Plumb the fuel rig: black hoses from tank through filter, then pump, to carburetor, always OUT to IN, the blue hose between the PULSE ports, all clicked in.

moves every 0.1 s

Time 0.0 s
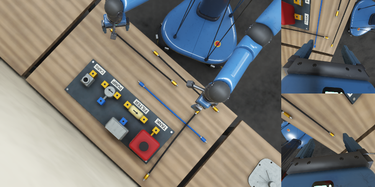C584 R476835364496600495401496487094e540797413 L569804278495600499561503579094e620771337

hold
B501499502
B505495509
R500500500 B509491517
B514486526
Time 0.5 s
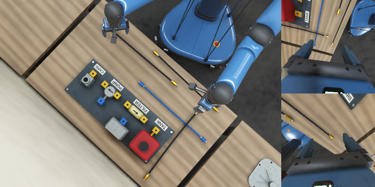C584 R476834358496600495402495483094e538797410 L572804276495600499558504581094e620771336

B518482533
B523478541
B526476546
B529474552
B531472556
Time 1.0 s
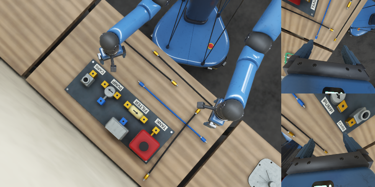C584 R473835325498600494406496466094e527797389 L582804260495600498543504590094e619771329

B532470560
B533469561
B535468562
B535468562
B533469561
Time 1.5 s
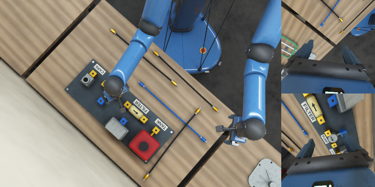C584 R479835280499600494417496445094e516797356 L600804243496600497520503598094e620771319

L501500500 B532471558
B530473554
B527476549
B523478543
B519481536
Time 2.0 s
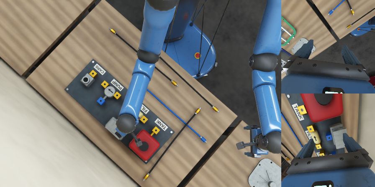C584 R492835246500600494429496430094e514797326 L618804233496600497501503600094e623771311

B515485529
B511489521
B507493513
hold
hold
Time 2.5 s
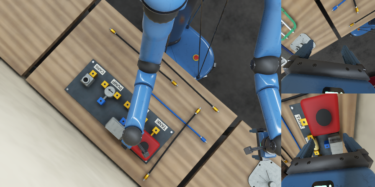C584 R497835236500600494433496426094e514797315 L623804230496600497496503600094e625771309

hold
hold
hold
hold
hold
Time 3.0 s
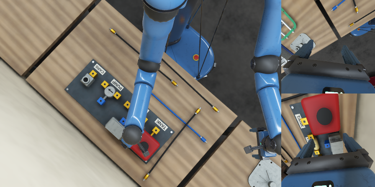C584 R497835237500600494433496426094e514797316 L623804231496600496496503600094e625771309

hold
hold
R500499501500498500460 L500500501500500500460
R500499501500486501460 L497504500500499499460
R500500500500471502460 L494509499501497498460
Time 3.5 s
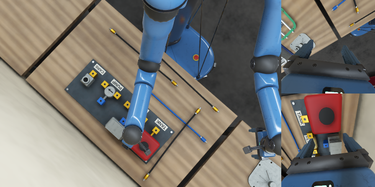C584 R497835237500600494445495417094e514797316 L623806231498600497494503600094e624771309

R500500500500459503500 L489517500502493497500
R499499499500454503460 L485523502502490495460
R497493494499465504460 L481525506502489494460
R495487488498481506472 L479525509503488494469
R497487481498486508500 L479525512503488494500
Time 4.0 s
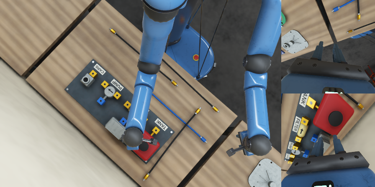C584 R495831233495600492503492400032e514797314 L613819234508600502475500597032e618773310

R500490475497486508500 L479523514503489494500
R503495469497485508500 L478522516503488494500
R506500466498485509500 L477521519503488494500
R509504463498485509500 L477521521503489495500
R511507462497484508500 L477520521504489495500
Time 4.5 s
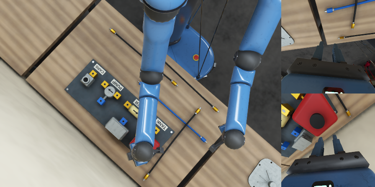C584 R499831215483597484534491406032e516792303 L601831244517598511454498589032e610776315

R513510462497484507500 L477519522504489494500
R515513462498485507500 L477518523503489494500
R515515463498485508500 L478518524503488495500
R516517465498485508500 L478518524504488495500
R517519468498484507500 L478518524505489494500
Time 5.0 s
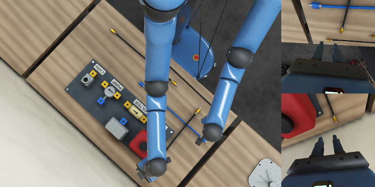C584 R507839194475593475561495421032e521785290 L588841256525594523435499576032e602777318

R515520473497484506500 L478517523505489494500
R513519480497486506500 L481515520504490495500
R510516488498488506500 L484512516503492495500
R507511494499491504500 L488509512502494497500
R504508498499495502500 L493505508501497499500
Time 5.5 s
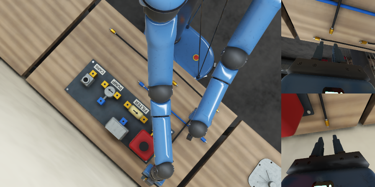C584 R512848186472590466577500436032e524780284 L579848265528590533424500565032e595773316

L497502504
hold
L500500500500500500500
hold
R500500500
hold
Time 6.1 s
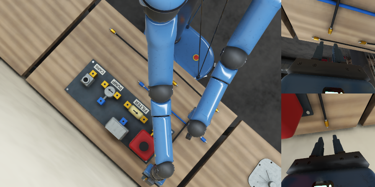C584 R513849186472590466578500437032e524780284 L579849266529590533424500565032e595772316

R500504500e500505500 L500504500e500504499
R500513500e500513500 L500513500e500512499
R500521501e500519500 L500520500e500518499
R500524500e500520499 L500523500e499518498
R500523500e500519499 L500523500e499517498
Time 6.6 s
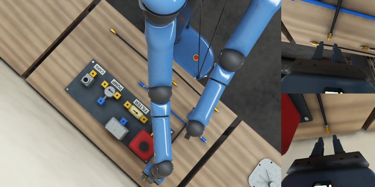C584 R513859186472590466578500437032e524787284 L579859266529590533424500565032e594779315

R500520500e500519499 L500521500e500518499
R500514500e500520501 L500515500e501521501
R501506500e500516502 Le501518503
hold
hold
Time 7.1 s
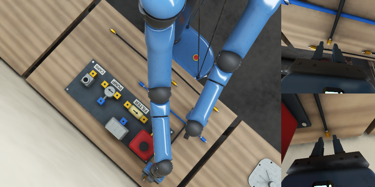C584 R513863186472590466578500437032e524795284 L579864266529590533424500565032e595787316

hold
hold
R499505500 L499505501498500502500
R499510500 L499509503496501504500
R500513501500499500500 L500513503496502504500
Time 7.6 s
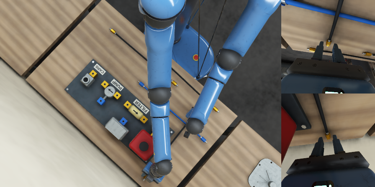C584 R512867186472590466578500437032e524795284 L579866267526592529425500566032e596791319

R501513500 L500514502496501503500
R500511500 L500511501
R500507500 L500507500
hold
R500501500
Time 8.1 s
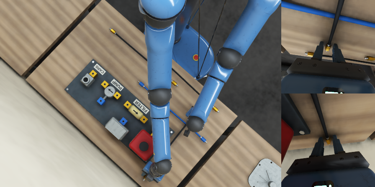C584 R513871186473590465578500438032e525793282 L579871267524593527425500566032e597792320

hold
R500500501501500500468 L500500501500500501468
hold
L500500500
hold
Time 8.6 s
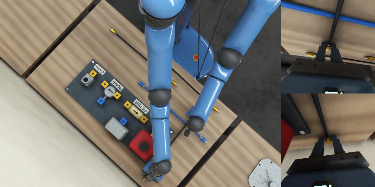C584 R513871186473590466578500438029e524793282 L579871267523594527425500566018e597793321

hold
hold
hold
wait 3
R500498500 L500498500
R500492500e500493500 L500492500e499492500
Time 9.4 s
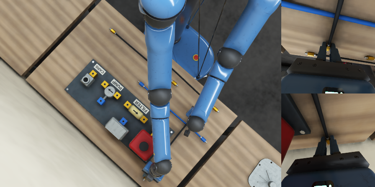C584 R513870186473590466578501438017e524793282 L579870267523594527425500566017e597793321

R500484500e500484500 L500484500e499483500
R500477500e500480501 L500477500e500480501
R500474501e500482503 L500474501e500482502
R500476501e500482502 L500476501e500482502
R500481500e500481500 L500481501e499480500
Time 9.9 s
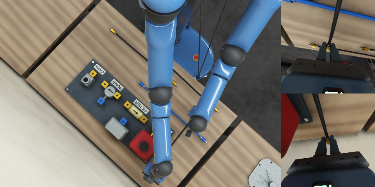C584 R513858186473590466578500438017e524784282 L578858267523594527425500566017e598784321

R500482500e500480500 L500482501e499480500
R500481500e500481501 L500481500e500480500
R500483500e500480499 L500484500e499479499
R500490500e500481497 L500490501e499481498
hold
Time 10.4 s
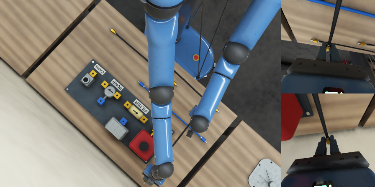C584 R513850186473590466578500438017e524772282 L578850267523594527425500566017e597772321

L500500500
hold
hold
R499499501 L501499500
R498498503500502498500 L503498499498502500500
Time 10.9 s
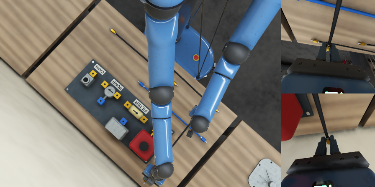C584 R513850186473590466578501438017e524772282 L579850267523594527425500566017e597772321

R496497505501504496500 L505497496496504501500
R493495507503505492500 L506496494492505502500
R492493508505507488500 L508493492489505504500
R492490509505508486500 L509490491488505505500
R491488510505509485500 L510488489487505505500
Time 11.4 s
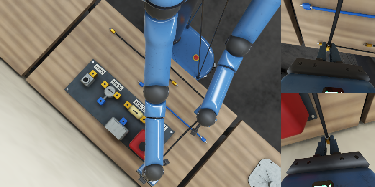C584 R509847190488596475568490428017e520773283 L583846262518598507431508572017e603781330

R492488511505509485500 L511487489487505505500
R493486511505510485500 L510487489487505505500
R494485512505510485500 L510486488487505506500
R495485512504510485500 L510485488488504506500
R497486512504510485500 L509485488489504506500
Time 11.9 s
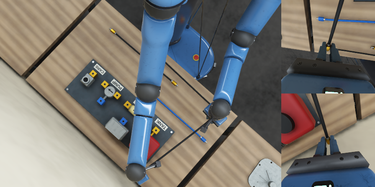C584 R505839196512598484549480415017e512774284 L588839256507598482437518575017e610788341

R499486513504510486500 L509486487489504507500
R502486516504511486500 L506487486489503508500
R507487519504511485500 L502487485489503508500
R513489521503511485500 L497489484489503508500
R519490523503511485500 L492490482490502509500
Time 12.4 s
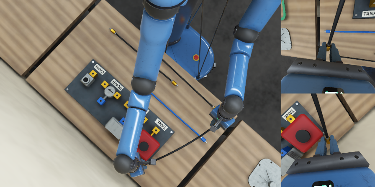C584 R509832206536592485523475406017e508779291 L589832247490592462438524575017e615791346

R524492525503511486500 L487491482490502510500
R528494525503511486500 L484493482490502511500
R531495525503511485500 L482496484491502511500
R532496525503511485500 L480497487491502512500
R532499524502511486500 L478498490491502512500
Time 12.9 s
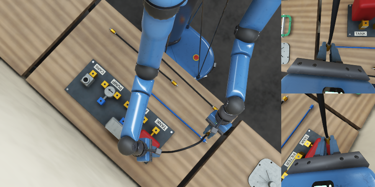C584 R525829220556580479496478403017e512789308 L580829238470580447435524573017e616791346

R531502523502511486500 L478501492492501512500
R527504522502511485500 L480503496493501513500
R523506521502511485500 L483506500493501513500
R517508521502511485500 L487509503494501514500
R512511520501511485500 L488511506495501514500
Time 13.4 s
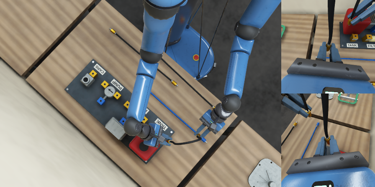C584 R538832231569565470472486405017e517795326 L570832237453564440432517571017e617792350

R509514520501511486500 L488513509496500514500
R507516521501511486500 L486516512497500514500
R504517521501511487500 L484516512497500513500
R502517519501509488500 L485516512498500511500
R500514515500506492500 L488514511499500508500
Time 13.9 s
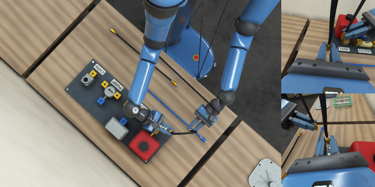C584 R541841242576547456451498413017e521796342 L563841243439547436429504570017e618794356

R498511511500504495500 L491511509500500505500
R498507507500503498500 L494507505500501503500
R499502503 L497503502
R500501501 L499500501
hold
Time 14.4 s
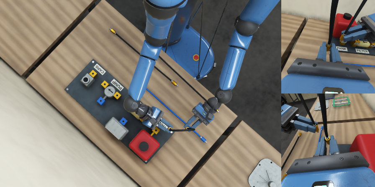C584 R540844245576543452447499415017e522796346 L560844245436544436429500571017e618794356

hold
hold
B500500497
B499499489
B497497478
B495496466
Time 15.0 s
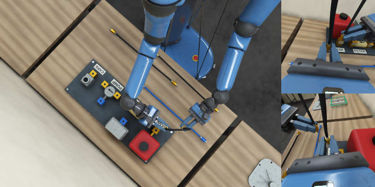C584 R533844247574544449443499418017e520796347 L553844246433544440433500574017e616794355

R498499501 B493495456
B492495447
B491494439
B490493432
B490493428
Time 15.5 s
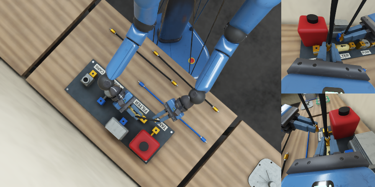C584 R499844262560544433426499433017e510796362 L518844257421544456452500588017e606794348

B490493426
B489493424
B489492425
B489493428
B490493432
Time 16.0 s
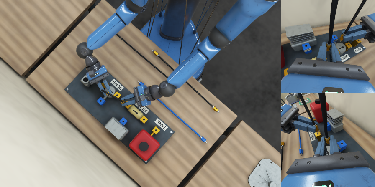C584 R463844291539543419410500457017e502796383 L480844280412544480478500598017e590794343

B491494438
B493495446
B494496456
B495496466
B497497477
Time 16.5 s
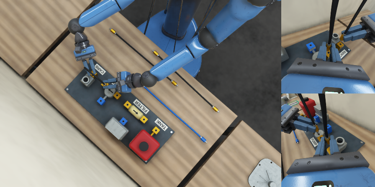C584 R446844313524543413404499473017e500796398 L461844300410544496496500600017e579794342

B499499489
hold
R501500499
L501500499
hold
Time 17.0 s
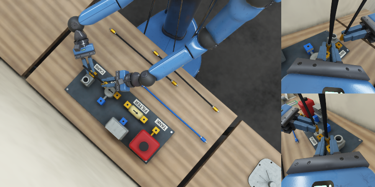C584 R446844314523544413403499474017e500796400 L460844300410544497497500600017e578794342

hold
R500500501 L500500501
R501505501 L500505502
R502510501 L500511502
R502513501 L500514501
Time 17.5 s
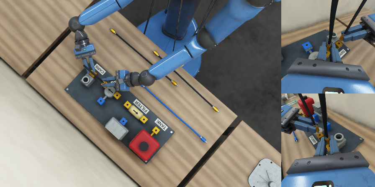C584 R446846314523543413403500474017e500796400 L460846301410544497497500600017e577794342

R500513500 L500514500
R499510500501500500500 L499511500
R500507501 L500508500500500499500
R500507501501500500500 L501508500
R500508500501500500500 L501510500500500498500
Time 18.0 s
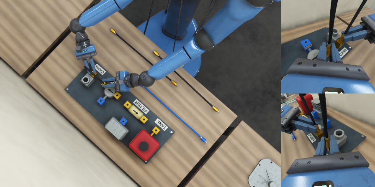C584 R446852314523544413403500474017e498796399 L460852301410544497497500600017e575793340

R500510500502500500500 L501513500
R500512500503500500500 L501515500501500497500
R500513501504500500500 L501517500501500496500
R500514501 L501519500
R500515500505500500500 L501519500
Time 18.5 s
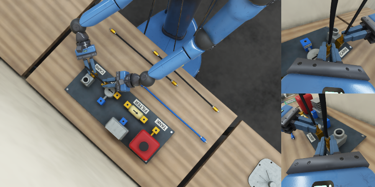C584 R446853314522543413403499474017e497796398 L460853301410543497497501600017e573792339

R500514500 L501519500
hold
hold
R500512501 L501521500501500494500
R500512501 L501520500
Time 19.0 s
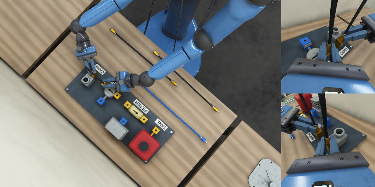C584 R446854314523544413403499474017e497796398 L460854301410543497497500600017e573792339

L501520500500500494500
hold
hold
R500508500503499499500 L501514500500500495500
R500505500502500499500 L501509500500500497500
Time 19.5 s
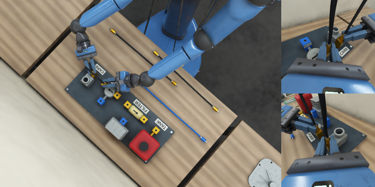C584 R446854314523544413403499474017e497796398 L460854301410544497497500600017e573792339

R500501500501500499500 L500503500500500498500
R500498500500500500500 L500498500500500500500
L500497500
R500497500
hold
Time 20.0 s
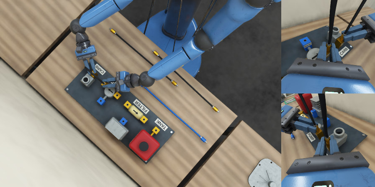C584 R446854314523544413403500474017e498797399 L460854301410544497497500600017e574793340

R500497500499500500500
R500497500499500500516 L500497500500500501516
R500498500 L500498500
R501499500 L500499500500500500500
hold
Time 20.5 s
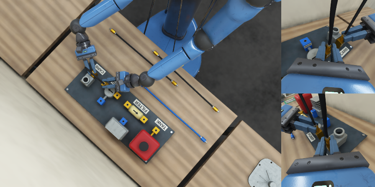C584 R446853314523544413403500474020e498796399 L459853301410544497497500600029e574793340

R500499501 L502500501
R500501503 L506501501
R500499506 L509497500
R499496511502500500500 L517493498499500498500
R499495514504500500500 L526491496499500496500
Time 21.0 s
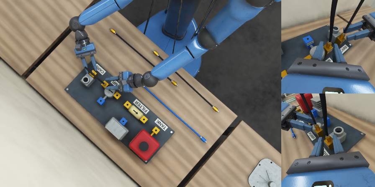C584 R445852318523545414403500474033e499796399 L465851300411546497497501600033e578794342

R501496516507500501500 L533492490498501492500
R503498518511499503500 L538494485496501488500
R505500515514498504500 L539498480495502486500
R507503512514498504500 L538502477494503485500
R509505509514497504500 L538504475494504484500
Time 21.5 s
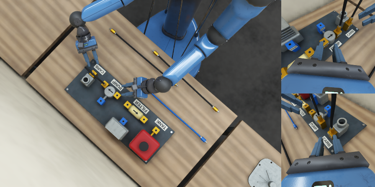C584 R448852326522565427404501472033e505796402 L486850291424565495502510599033e588796346

R510505506514496505500 L538505474494504484500
R512506503514496506500 L538506473494504484500
R514506501514495506500 L538506473494505484500
R516506499513494506500 L538507472495506485500
R518506497513494507500 L538507472495506485500
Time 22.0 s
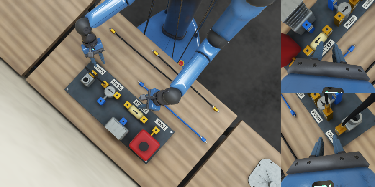C584 R455855327519584449407498463033e507796405 L508853275446584493515518597033e588795343

R519506494513494507500 L539508473495507485500
R519506491513494507500 L539507473495507485500
R520505489513493508500 L539506474495507485500
R522504488513493508500 L539506475494507486500
R523504486512493508500 L539505475495507486500
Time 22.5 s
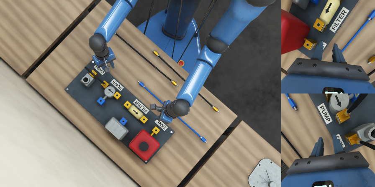C584 R467858321510596474413495451033e503796405 L530857261469595490533521592033e587794337

R524504485512493508500 L538505477495507485500
R524503484513493509500 L538504478495507485500
R524503483513493509500 L538504479496507486500
R525502483513493509500 L538504480496507486500
R526502484513494509500 L537503480495506486500
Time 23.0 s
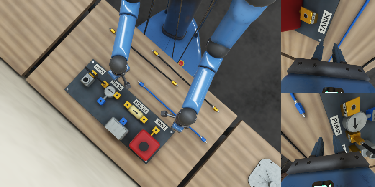C584 R480860312494600499422494438033e497796393 L551859249494599484550517585033e586793332

R526502484513494509500 L536503482495506486500
R526502484513494509500 L535503482496506487500
R526502485513495510500 L534503483496506487500
R526502487513495510500 L534503483496506486500
R526503490514495510500 L533505484496506486500
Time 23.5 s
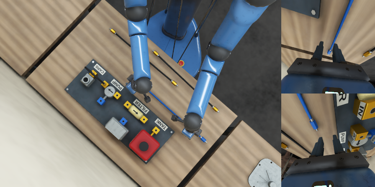C584 R493861304476595520429497430033e501792371 L568861240514596477562510578033e587792328

R526503492513496510500 L531505484496505487500
R523503495512498510500 L527505485497504488500
R520503498510498508500 L523505487498503490500
R515503500506499505500 L517504490498502494500
R510502501503500502500 L511502493499501497500
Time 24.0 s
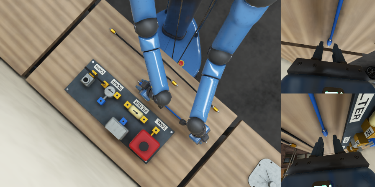C584 R506863302459583537432500426033e511782351 L583864232531590470569500572033e587791324

R505501502 L505501497
R501500501500500500500
hold
hold
R501504501 L502504501
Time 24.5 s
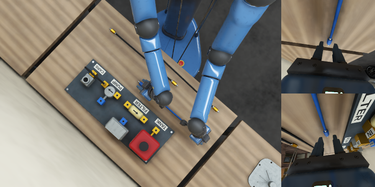C584 R506864302459583538433500426033e512781350 L584864231531590470569500572033e587791323

R503509502 L503509502499500500500
R503512502 L502512502
R502514501 L501513501
R501511500 L500510500
R500507500 L500507500
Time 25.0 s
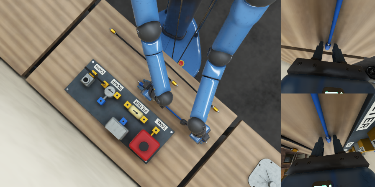C584 R508870303459583538432500426033e514777345 L584870232532590469569501572033e587791323

hold
hold
R500500500500500499468 L500500501500500499468
hold
L500500500500500500500
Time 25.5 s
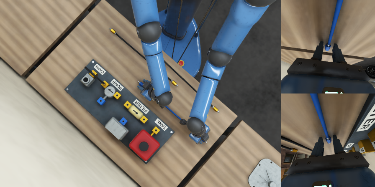C584 R507870303459583538432501426032e514776344 L584871232532589469569500572028e587790322

hold
hold
hold
hold
hold
R495497498498500499500 L495496498501500502500
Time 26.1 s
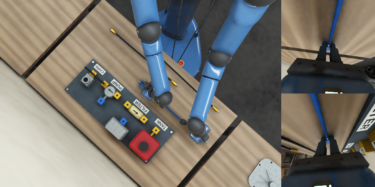C584 R507870302459583538433500426017e514776344 L584871232532590470569500572017e587790322

R489493495496500498500 L489492495501500505500
R481487491494500496500 L481486492502499509500
R475481488492500494500 L474480490503499512500
R472477488490500492500 L470476488503499514500
R471473487489500491500 L470474487503498516500
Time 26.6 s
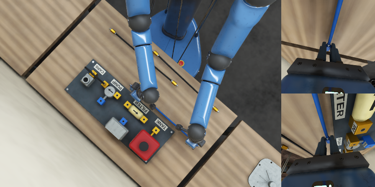C584 R495861297470592524432497427017e504786358 L571861227513596474566511574017e586789318

R471472487489501491500 L471471487504498517500
R472471486488501491500 L471471488504498517500
R473470486488501491500 L471470489504496517500
R473469487489501491500 L471468489503496517500
R473467487490501491500 L469467490503496516500
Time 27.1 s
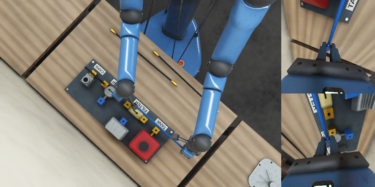C584 R480844289488599503430494429017e496790367 L555844220483597480556526579017e585785310

R474466486490501491500 L468466492504495516500
R475466485490501491500 L467465493504495516500
R477466484490501492500 L466465495503494516500
R479466483490501492500 L464466497503494516500
R480466484490501491500 L464467499503494515500
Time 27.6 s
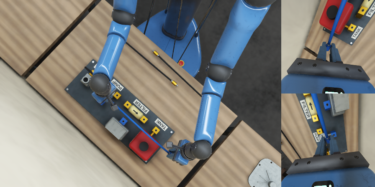C584 R467825280504599484427492432017e488789364 L536825217457589483537534586017e583781304

R482467484490501490500 L463467502504493515500
R484469484490501491500 L462468504504493515500
R486472484490501491500 L462472507504492515500
R487475485490501490500 L461475509504491515500
R489479487490501490500 L462479511505491514500
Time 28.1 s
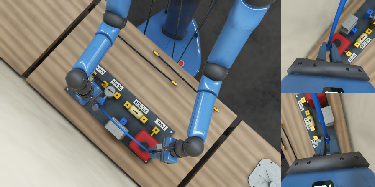C584 R458809272521591465425493435017e479785359 L515809221436575481513534593017e579781305

R490483488490501490500 L463483514505491514500
R492490491490501490500 L464489517505490514500
R494496494490501490500 L466496519505490514500
R495505498491501490500 L469505521506490514500
R496513501491501491500 L472513523506489513500
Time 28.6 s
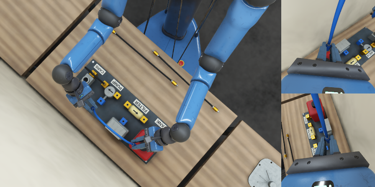C584 R454807268537578449422496437017e474785361 L496807231423559475487523596017e577785314

R498523505491501491500 L476522525506489512500
R499530508491501491500 L479529526506490511500
R501535510492500492500 L483535525506490509500
R502538511494500493500 L487539524505491508500
R502541512495501494500 L490541524505492507500
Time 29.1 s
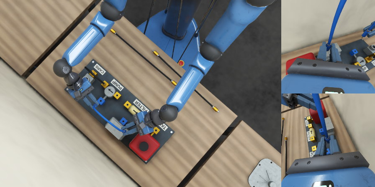C584 R454826273548563439422499438017e476789371 L485826245419548466466508594017e579791328

R503543513495501495500 L493543523505493507500
R502540513495500496500 L495541520504495505500
R502537512497500497500 L497537517502496503500
R501528509499500498500 L498528512
R501519507 L499519508501499501500
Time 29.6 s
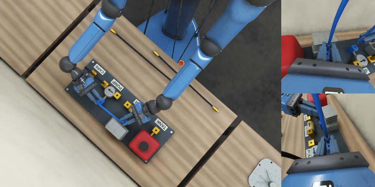C584 R455845279551556435421500438017e477790374 L483845254419544462458501591017e580793334

R500511504 L500510504
R500505502 L501505502
hold
hold
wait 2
R502502501 L500501501
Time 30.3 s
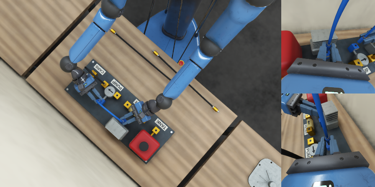C584 R455848280551556435421500438017e476790374 L483848254418544462458500591017e579793334

R503504502499500500500 L500503501
R502505502 L501505501
R501506501 L501505500
R500506500 L500506500500500499500
R500507500501500501500 L500507500
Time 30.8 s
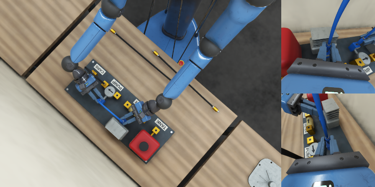C584 R456851280551555434421500438017e476790374 L484850255419544462458501591017e579792333

R499508500 L500509500501500499500
R500509501501500501500 L501510500
R501511501502500501500 L501514501501500498500
R500513500503500501500 L501517501502500496500
R500516500503500502500 L501520501
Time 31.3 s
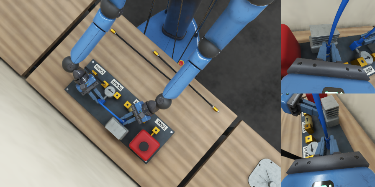C584 R456853280551556434421499438017e475789373 L483853255419545462458501591017e577791331

R500518501504500502500 L501522501503500496500
hold
hold
R500509500503500500510 L501512500502501497510
R501504500502500499507 L501505500501501499507
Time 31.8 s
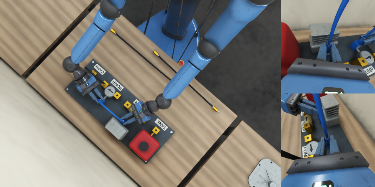C584 R456854280550556434421499439017e475789373 L484853255418544462458500591017e577791330

R501502500501500499500 L500502500500500499500
R500497498 L500500500
R501497500
hold
R500498501 L500498501
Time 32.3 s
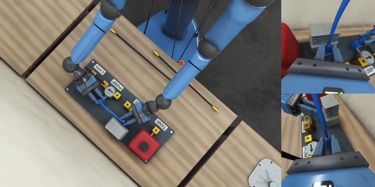C584 R456854280551556434421500439024e475790373 L484854255419544462458500591024e578792331

R500497500 L500496501
R501492498 L500492500
R502486497 L500487500
R502484499 L500485500
R501485500500500500477 L500486500500500501477
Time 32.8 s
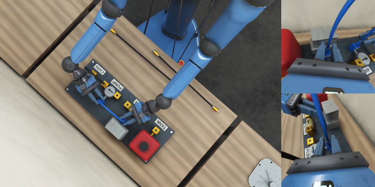C584 R456849279551556435421500439024e477791375 L483849255419545462458501591024e579793334

R501490500 L500490500
R501496500 L500495500
hold
hold
R500500500
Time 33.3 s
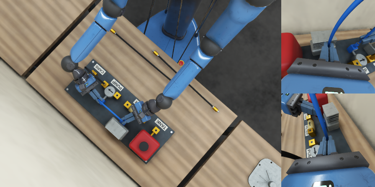C584 R457846279551556435421500439007e478791376 L483846254419544462458500591007e580793334

hold
L500501500
hold
R500501500
R500502500 L500502501
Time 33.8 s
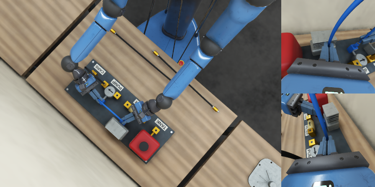C584 R457846279551556435421500439007e478791375 L483846255418544462458500591007e580793334

R500505500 L500505501501500499500
R500508500501500501500 L500510500501500498500
R500513501503500502500 L501515500501501497500
R500518501504500502500 L501520501502501496500
R500523500504500502500 L501526501503500495500
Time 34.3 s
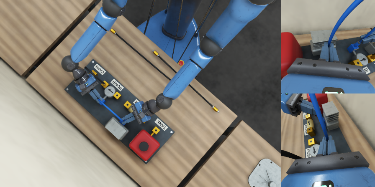C584 R456847280550557434421498439007e477790374 L483846254418544462458501591007e578792332

R501526500505499502500 L501531501504500494500
R501528500507500502500 L500532500505500493500
R501530500507500502500 L500533500
hold
hold
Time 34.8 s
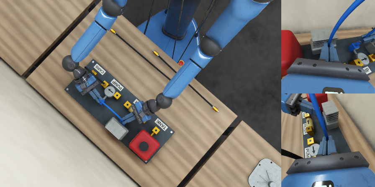C584 R456848280549557434421496439007e476790373 L484848255419544461457501590007e577791331

hold
R502519499505500499500 L499521500503501495500
R502510499503500498500 L499511500502501498500
R502504498502499498500 L499506500502501499500
R502502499501499498500 L500503500502500499500
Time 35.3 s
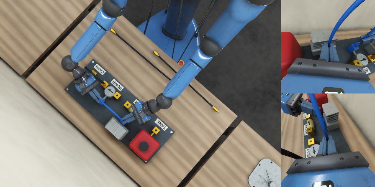C584 R456847280551555434421499438007e477791375 L483846255418543462458501591007e579793333

R502503499 L500503500501500499500
R501504500
hold
hold
R501502500 L500502500
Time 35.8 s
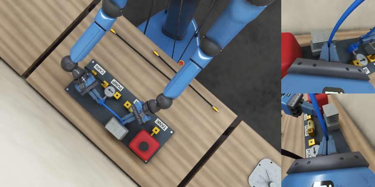C584 R457846280551555434421499438007e477791375 L483846255418543462458501591007e580793334

R501500500 L500500500
R501500500 L500500500
R501499500 L500499500
hold
L500499500
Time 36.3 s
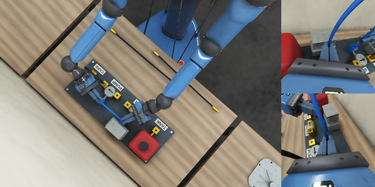C584 R457846279551555435421500438007e477791375 L483846255418544462458500591007e580793334

hold
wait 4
L501498500
hold
hold
L501499501500500500500
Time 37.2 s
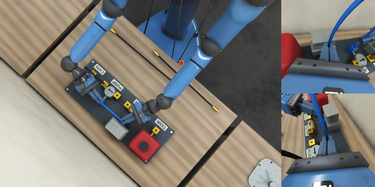C584 R457846279551555435421500438007e477791375 L483845254418544463458500591007e580793334

hold
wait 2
R501499500500500500526 L501499500500500500526
hold
R501500500 L501499500500500501500
hold
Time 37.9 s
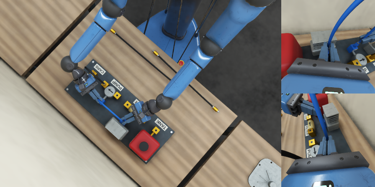C584 R457846279551555435421500438012e477791375 L483845254418544463458500591017e580793334

hold
hold
hold
L499501500
hold
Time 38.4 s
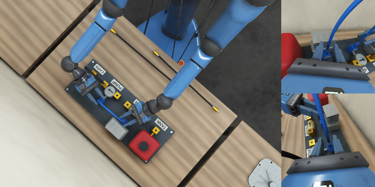C584 R457846279551555435421500438033e477791375 L484845254418544463458500591033e580793334

R499497501 L501500501
R498492503 L502499501
R496484505 L504499502
R494475506 L506499503
R489467507 L509499505500500499500
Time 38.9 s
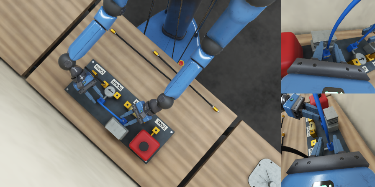C584 R455839281551555435421500438033e478791377 L485845255418544463458500591033e581793335

R484461508500500501500 L512499506500500498500
R478458508 L515500507500500496500
R472459506501500501500 L518502508499501494500
R466465504501500502500 L520503510499502492500
R461472502502500503500 L523505512499503489500
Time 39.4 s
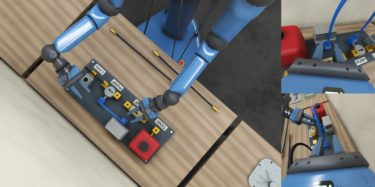C584 R441818285550557435421498439033e472789376 L494846259422551463460505592033e587795342

R458481501503500505500 L527508514499504486500
R457490502503499506500 L529510516499505485500
R460501504503499507500 L530511517498506484500
R465508506504500508500 L530511518498507483500
R473515509505501508500 L529511518498508484500
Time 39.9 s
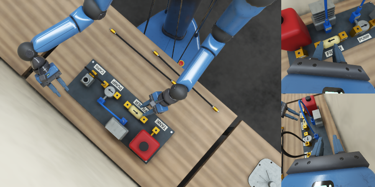C584 R419814287543567439422493438033e458782369 L510851268437571469473518595033e594796350

R481518513506500509500 L528511518498508484500
R490521518506500510500 L526510519498509484500
R497522523507500511500 L525509519498510485500
R506522528508500511500 L523508518498509485500
R512521531508501511500 L522507519498509485500
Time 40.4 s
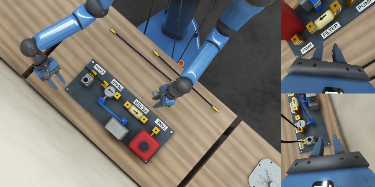C584 R415826298529581449424487436033e463785374 L524857278455586475496526596033e599796357

R518521534509501511500 L520506518498510486500
R522519535510500510500 L518505517498509486500
R526517536510500510500 L516504516498508487500
R528516537510500510500 L515504515498509487500
R529515538510500509500 L513503514499508488500
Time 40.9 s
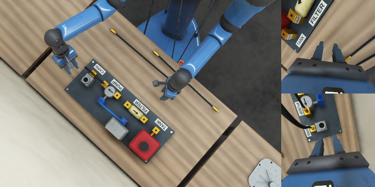C584 R427836318511593464427483434033e483794387 L534859288475594477521528594033e602796360

R530514538510499509500 L512502513499508488500
R531513537510499509500 L511502513499508488500
R532512537510500508500 L510502512499507489500
R532512537511500507500 L509502511499507489500
R532512537511500507500 L509501511499507488500
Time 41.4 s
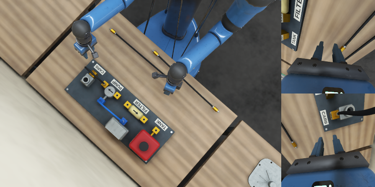C584 R444843338495598483430485431033e504796404 L540860294493597477540524589033e604796360

R532512537511500508500 L508501511499507488500
R531513537511500508500 L508501511499507488500
R530514537512499508500 L508501510499507488500
R530515536513499508500 L507502509499507487500
R527518534514499508500 L507502509499507486500
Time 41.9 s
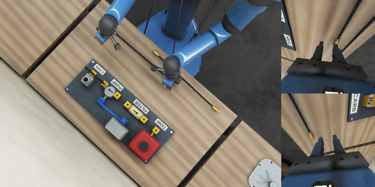C584 R460850357481598503432489427033e513791425 L545861300511596475555516582033e604796358

R523521532515499508500 L506503508499507485500
R517522525514500507500 L505503506500506486500
R511521518512500506500 L505503505500505488500
R505518511508500504500 L504503504500504492500
R502514507504500501500 L503503502500502496500
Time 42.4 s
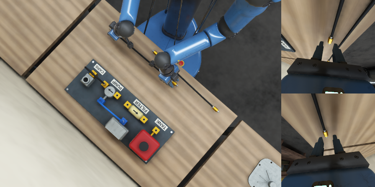C584 R470862371467590527434498425033e505790432 L548863304532590471567501575033e600796355

R501507503502500500500
R501502501
hold
hold
hold
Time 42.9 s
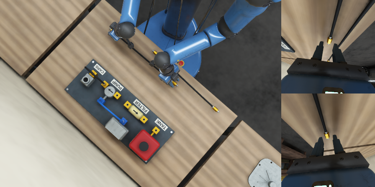C584 R470864372467590529434500425033e505790431 L548863304533590470567500574033e600796355

hold
R500504502 L501505502
R500509504 L501510503500499500500
R500512503 L501513502
R500513502 L500514501
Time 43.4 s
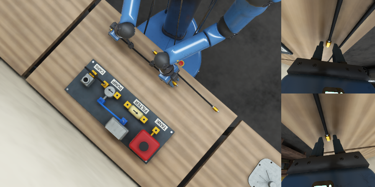C584 R470868373467590529434500425033e505790431 L549868305533590471566500575033e600796355

R500511500 L500512501
R500507500 L500508500
hold
hold
R500500500500499499468 L500501500501500500468
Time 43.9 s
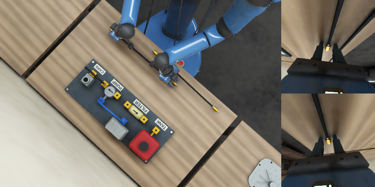C584 R470871374467590529434500425032e505790430 L549871305533590471566500575033e599796355

hold
R500500500500500500500
hold
hold
hold
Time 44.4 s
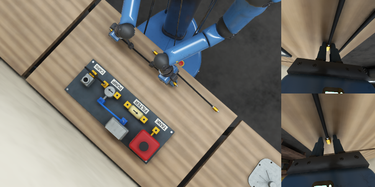C584 R470871374467590529434500424032e505790430 L549871304533590471566500575017e599796354

L501500501
hold
R501500500
hold
hold
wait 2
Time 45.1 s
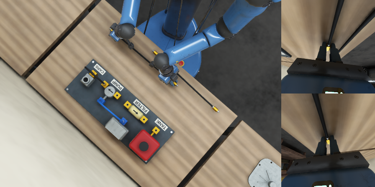C584 R470871373467590529434500425017e505790430 L549871305533590471566499575017e599796354

R500497499498500499500 L500497499500500502500
R500494497496500497500 L500494497501500505500
R501492493493501495500 L499492493502499510500
R501491488490501493500 L499491489503499514500
R501490482487501492500 L499491484503499516500
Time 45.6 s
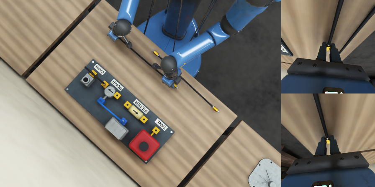C584 R470867369476596517433496426017e509789432 L548867301517595475565508576017e603796358

R500490478486501492500 L499490479503499517500
R500490474486501492500 L498490474504498517500
R500490470486502492500 L498490471504497517500
R500490467486502492500 L497490469503497517500
R500490465486502491500 L497490468503496517500
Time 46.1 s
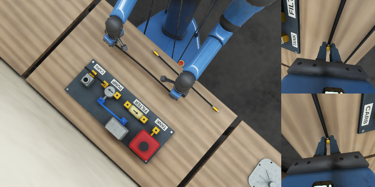C584 R471862353491599491430487430017e514790428 L547862286486597483556522580017e602796361

R502490464486503491500 L496490468504496517500
R503490463486503492500 L495490468504495516500
R504489462486503492500 L494489469504495516500
R505489461486504491500 L493489472504495516500
R507489460486504491500 L491489474505494516500
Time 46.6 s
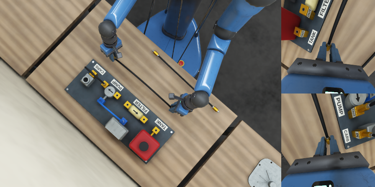C584 R473856332506593465423482439017e512793421 L544856269457590488539531587017e596796352

R509488459487504492500 L489489476505493515500
R510488459487505491500 L488489477505493515500
R510488460487505491500 L487489479505493515500
R512489461487505491500 L487488482506492515500
R513490461487506491500 L486489484506491515500
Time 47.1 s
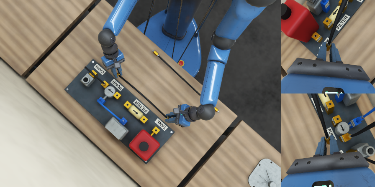C584 R478850309516580442414482452017e506795414 L537850257435575489517529594017e593796341

R512490462487506491500 L485490486506491514500
R512491464488506491500 L486491487507492514500
R511493466488507490500 L487492487507491514500
R511494467488507490500 L487494487507490513500
R511496468488507490500 L487496488508491512500
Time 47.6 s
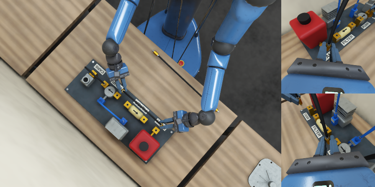C584 R485846289520561424406489467017e502796408 L529846249420558485494517598017e592794335

R510498470489507490500 L488498489508491512500
R509500473490506491500 L490501490508491511500
R508502477491506492500 L491503491507492510500
R505503482493505494500 L493503492505494507500
R503504487496503496500 L496503493504496504500
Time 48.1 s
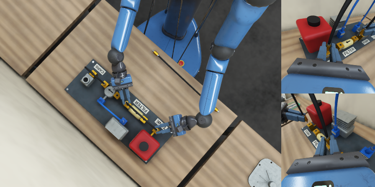C584 R489846276519545413402499478017e499796401 L524847244413545480478501598017e591793330

R501502493 L498502496502498502500
R500501497 L499501498
R500500499500500500500 L500500499
L501499500500500500500
hold
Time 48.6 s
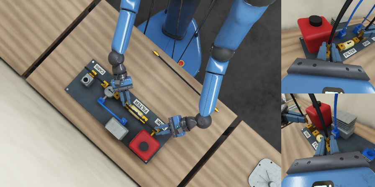C584 R489847275519544412402500479017e498796399 L524847243413544479477500597017e591793328

hold
R501503501 L500502501
R502506502499500500500 L500504501
R502507501 L500505501
R500507501 L501506501
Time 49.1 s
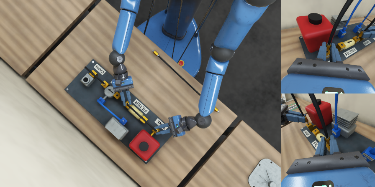C584 R489850275519543412402500479017e498796399 L524849243413544479477500597017e590793328

R500506500 L501506501
R500507500501500500500 L500506500
R500508500 L500508500500500499500
R500509501502500500500 L500509500
R500512501 L500513501501500497500
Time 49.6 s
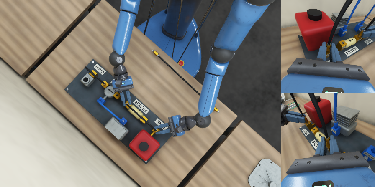C584 R489852275519544412402500479017e498796397 L524852243413544479477500597017e590792326

R500514501503500500500 L501515500
R500516501504500500500 L501518500502500496500
R501518501 L501521500
R500518501505500501500 L501518500502500495500
hold
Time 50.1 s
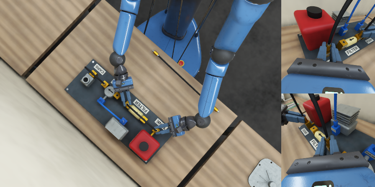C584 R489854275518543412402500479017e497796396 L524854243413544479477501597017e590791323

hold
R501510501504499500500 L501513501502500497500
R501506501502499500500 L500508500501500498500
R501502501501499500500 L500503500501500499500
R501498500500500500500 L500498500501500500500
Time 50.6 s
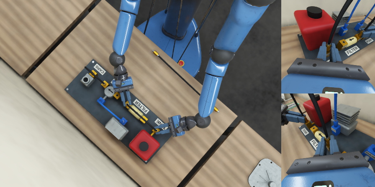C584 R489854275519543412402500479017e498797397 L524854243412543479477500597017e590792325

L500497500
R501497500
hold
hold
R501499500499499499516 L500498500499500501516
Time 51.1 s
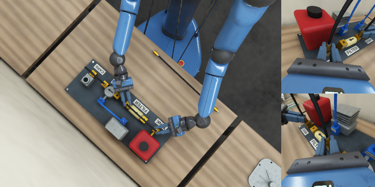C584 R489854275519544412402500479017e498796398 L524854243413544480477500597017e590792325

L500499500
R501500500500500500500 L500500500500499500500
R500500501 L501500500
R499497503 L503500501500500500500
R498495507501500500500 L506500503500501499500
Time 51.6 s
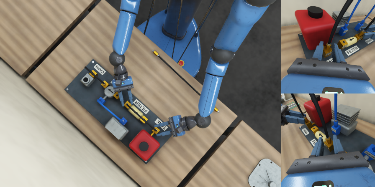C584 R489853276519544412402500479033e498796398 L525853243413544479477500597033e590792326

R496492513503500500500 L511498504499501496500
R495490518505499501500 L515497506499501492500
R494492521507498502500 L515498508498503488500
R493496522509498503500 L513499508497504485500
R493499522510497504500 L512501509497505484500
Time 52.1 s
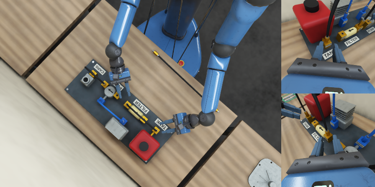C584 R486849286519555419403499476033e501796406 L532852247423561481483508598033e592794332

R493501523511497505500 L511501510496506484500
R494504525512496506500 L510502511496507484500
R495504526512495506500 L510502513496508484500
R496504527512495507500 L510502515496509485500
R496505528512495507500 L509502516496509485500
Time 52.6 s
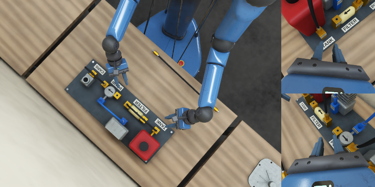C584 R483851299518572434405495468033e503795411 L537853253440578485499518598033e592795338

R497505530512495507500 L508503518496509485500
R497505531512495508500 L508503519495509485500
R497505531513494508500 L508503519495509485500
R498506532513494508500 L508503520496509486500
R499505532513494508500 L508503520496509486500
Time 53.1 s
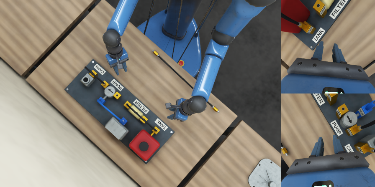C584 R481854318511589457411490456033e506794416 L543855265464592486524524594033e593796346

R499505532514494508500 L507504520496509485500
R499505532514495508500 L507504521496509485500
R499505533514495509500 L507503521496509485500
R499505533515494509500 L508504521496509485500
R499505533515494509500 L507504521496509486500
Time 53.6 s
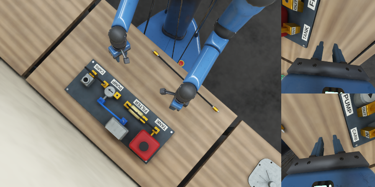C584 R481857337499599483418489443033e506793422 L547857276489598482547521586033e596796353

R499504532515495509500 L507504520497508486500
R499504531515496509500 L507503519497508485500
R499504529515496509500 L507503518496508485500
R498504528515496508500 L506503517496507485500
R498504527515496508500 L506504516497506485500
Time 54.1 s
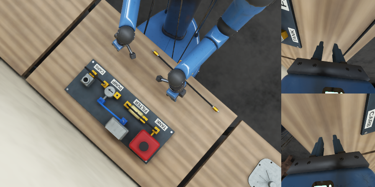C584 R480859353482598511425494434033e503792425 L550859286514596475564511576033e599796357

R498504526516496509500 L506504515497506486500
R498504523514497508500 L506503512498505487500
R498503518511498506500 L505502509498504489500
R498502514508499504500 L504502507498503493500
R498501510505500503500 L503502506499501496500
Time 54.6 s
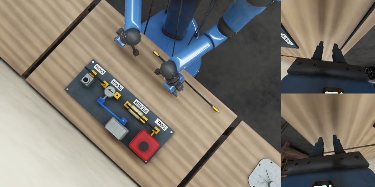C584 R479861364470591530428499430033e499793425 L553861292530590469571501571033e600796356

R499500506
hold
R500500500
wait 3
B500503500
B500510500
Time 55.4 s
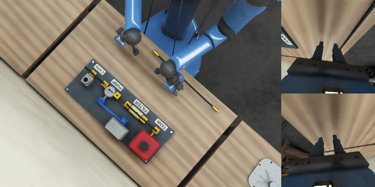C584 R479861365469590531428500430033e499792425 L553861292531590469570500571033e600796356

L501500500 B500520500
B500531500
B500540500
B500547500
B500550500
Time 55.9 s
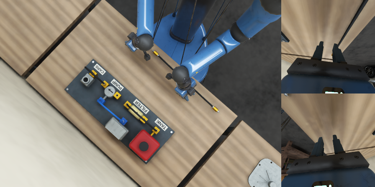C584 R495861357470590531428500430033e516792417 L570861285531590469570500571033e617796348

B500551500
B500550500
B500547500
B500542500
B500534500
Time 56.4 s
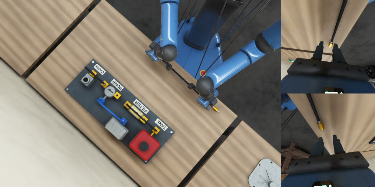C584 R520861346469590531428499430033e540792406 L595861273531590469570500571033e641796337

B500525500
B500515500
hold
hold
hold
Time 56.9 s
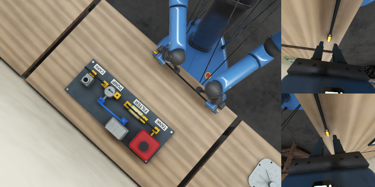C584 R527861342469590531428499430033e547792403 L601861270531590469570500571033e648796334

hold
hold
hold
R501503500500499500500 L502504500 B500500500
R499508502500498500500 L501509501
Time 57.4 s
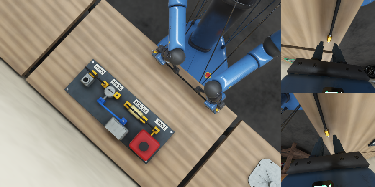C584 R527862343469590531429500430033e547792403 L601862270531590469570500571033e648796334

R498513503 L500512501500499500500
R499515502501499500500 L500514500
R500514500 L501515500
R501512500500499500500 L501514500
R501509500 L501511500
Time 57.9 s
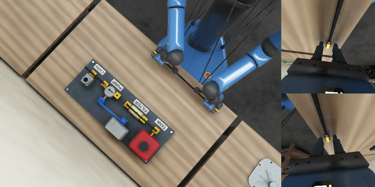C584 R526869343468590531430500428033e546793402 L601869270531590469570500572033e646796333

R501506500 L500507500
hold
R499501501
hold
R500500500500500500468 L499501500500500500467
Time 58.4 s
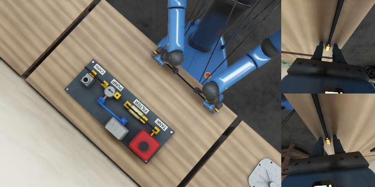C584 R526871344468590531430500428033e546793401 L602871270532590469570500572033e646796333

hold
hold
L499501500501500501500
hold
hold
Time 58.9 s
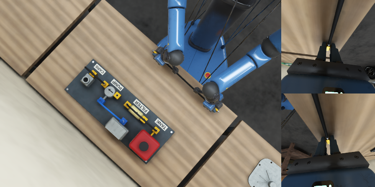C584 R526871344468590530430500428017e546793401 L602871271531590469570500572017e646796333

hold
hold
hold
hold
R496496495498500499500 L496497495500500502500
R491492490496500498500 L491493491501500505500
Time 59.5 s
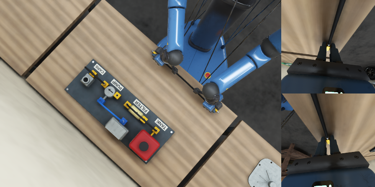C584 R525870342470591529430499428017e547793402 L600870269529591470570501572017e646796333

R485487484492500497500 L485487485503499509500
R480482478488500495500 L480482481504499512500
R477479476486500494500 L477479479505499515500
R476479477485500494500 L475479478505498517500
R475479477484501494500 L474479478505497517500
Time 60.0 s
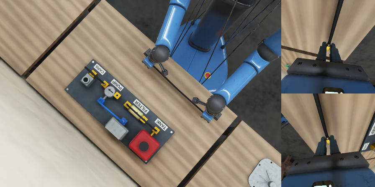C584 R513859330480598506429490430017e555793401 L588860258505598479566513574017e641796329

R475479476484502494500 L474479479505497517500
R475480476484503494500 L473479481505497517500
R475480478484503494500 L472480482504496517500
R475480479484503494500 L471481484504495517500
R477482479484504494500 L471482487505495517500
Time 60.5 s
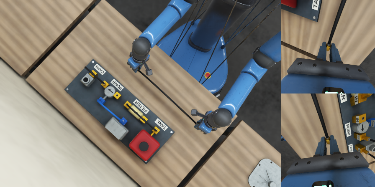C584 R499848318491597476424478439017e559794392 L573849248474596487553526581017e636796321

R480484479484505493500 L470483491506495517500
R483485480484505493500 L469485494505494517500
R485487481485506493500 L468487498505493516500
R487489481485506493500 L467488501506493516500
R490491482485507493500 L467490504506493516500
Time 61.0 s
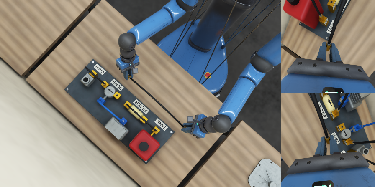C584 R490841307500586449414473456017e555796384 L555841246447584492534530589017e633795316

R492493484485507493500 L467493507506492516500
R493495485486508493500 L467496510506491515500
R494497485486508493500 L468497512506491515500
R495500487486509492500 L468499513507491515500
R495502488486509492500 L468502513507490514500
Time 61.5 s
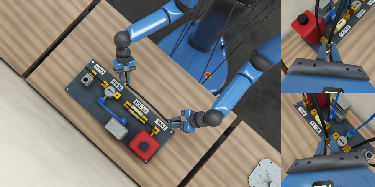C584 R487840298501569427405477477017e555796382 L536840252427567490509524597017e632795318

R493504488487510492500 L469504512507490513500
R492505488488510491500 L470505511507490513500
R491507488488510491500 L469507508508490513500
R490508488489510491500 L469508507508490513500
R489509487490510491500 L471509504508490511500
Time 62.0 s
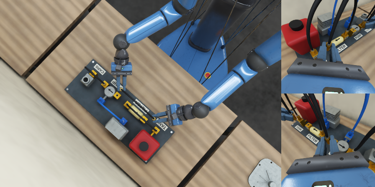C584 R482843291496551414400492500017e553796380 L519844257415550484486509599017e628794318

R489509487492509492500 L473509501507491509500
R490507489494506495500 L478507499505494506500
R491505492496504497500 L485505498503496504500
R494503495 L491503498
R497501498
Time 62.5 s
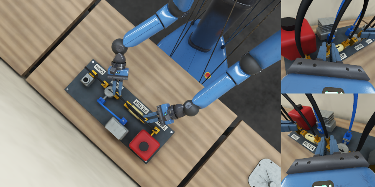C584 R477847287492544410400499509017e548796378 L510847256412543479477500597017e621792314

L499499500
hold
hold
hold
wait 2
R499503500500500499500 L499503500
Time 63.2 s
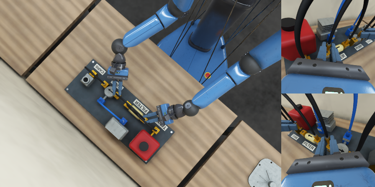C584 R477847287492544411400499509017e547796378 L510847257412544479477500597017e620792314

R499506499 L498506501
R499508499 L499507501
R499508500 L500508500
R500507500 L500507500500500499500
R500507500 L500507500
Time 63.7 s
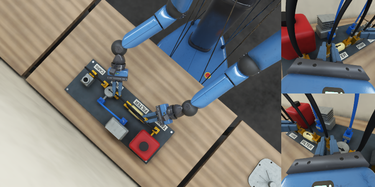C584 R476851286492544411400500509017e545796376 L509851257413544479477500597017e619791312

R500507501501500500500 L500508500501500499500
R500509501 L501511500501500498500
R500512500502500500500 L501516500501500497500
R501513500503500499500 L502519500501500496500
R501515500504500499500 L502521500
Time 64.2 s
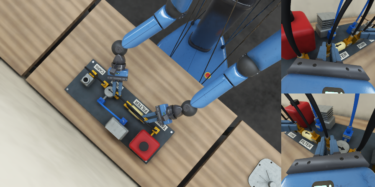C584 R476853287492543410400500509017e544796376 L509853257412544479477500597017e616789310

R501517500505500499500 L502525500501500495500
R501517500 L502522500
R501514500
L502521500502500494500
hold
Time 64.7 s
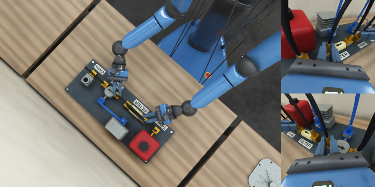C584 R476854287491544410400499509017e543796375 L509854257412543479477500597017e615789309

hold
R501510500503500498500 L502516500502500495500
R501506500502500498500 L501510500501500497500
R501502500501499499500 L501504500501500498500
R501498499500499500500 L501498500500500499500
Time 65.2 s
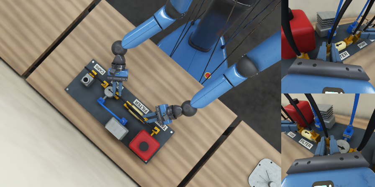C584 R476854287492543410400500509017e544797376 L509854257412544480477500597017e616790311

R501498499500500500500 L501497500500499500500
hold
R500497500
hold
R501498500499500500516 L501497500500500501516
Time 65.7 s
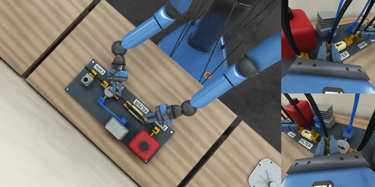C584 R476854287492544411400500509017e545796376 L509854257413544479477500597017e617790311

L501498500
R501499500500500500500 L501499500500500500500
R501500499 L501500500
R501501500 L502500501
R501500504502500500500 L505501502
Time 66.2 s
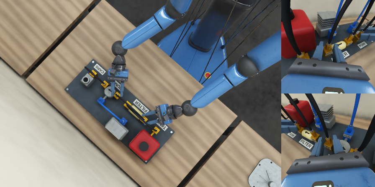C584 R476854287492544411400500509033e544796376 L510854257413544479477500597033e617790311

R501498508505500500500 L508498502
R502495513509500499500 L514495504
R503491518512500499500 L519491505
R505487520514500499500 L522487505
R507485520516500498540 L522484506500500500540
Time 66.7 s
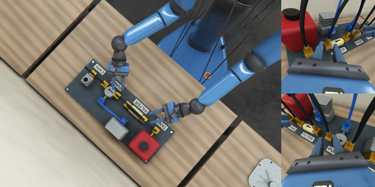C584 R478849295493562422400500509033e550796379 L519849259413544479477500597033e626794317

R507482519516500498540 L520481505500500500540
R507480518515500499540 L518479504500500500540
R506480516514500499540 L516479504500500500540
R507482513512500499540 L513481503500500500538
R505486509507499499539 L509486502
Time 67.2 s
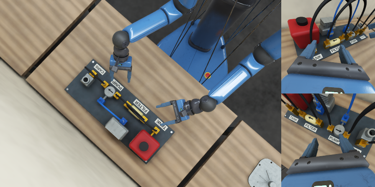C584 R482839304494580440400500509073e553796381 L528838261413545479476500597082e637796325

R503491505504499499500 L506491502
R501496502
L500499500
hold
hold
hold
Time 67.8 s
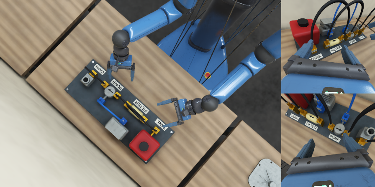C584 R482837305495582442400500509094e553796381 L529837261413544479477500597094e638796326

hold
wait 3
L499501501
hold
L500500500
hold
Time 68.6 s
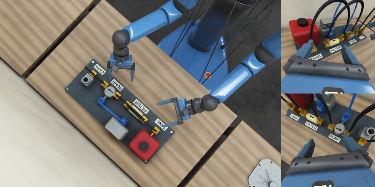C584 R482837305495581442400500508094e553796381 L528837261413544479477500597094e638796326

hold
hold
hold
hold
hold
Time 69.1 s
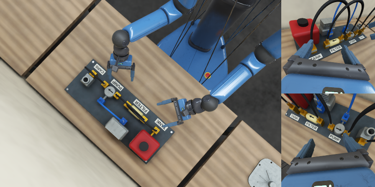C584 R482837305495581442400500508094e553796381 L528837261413544479477500597094e638796326

done
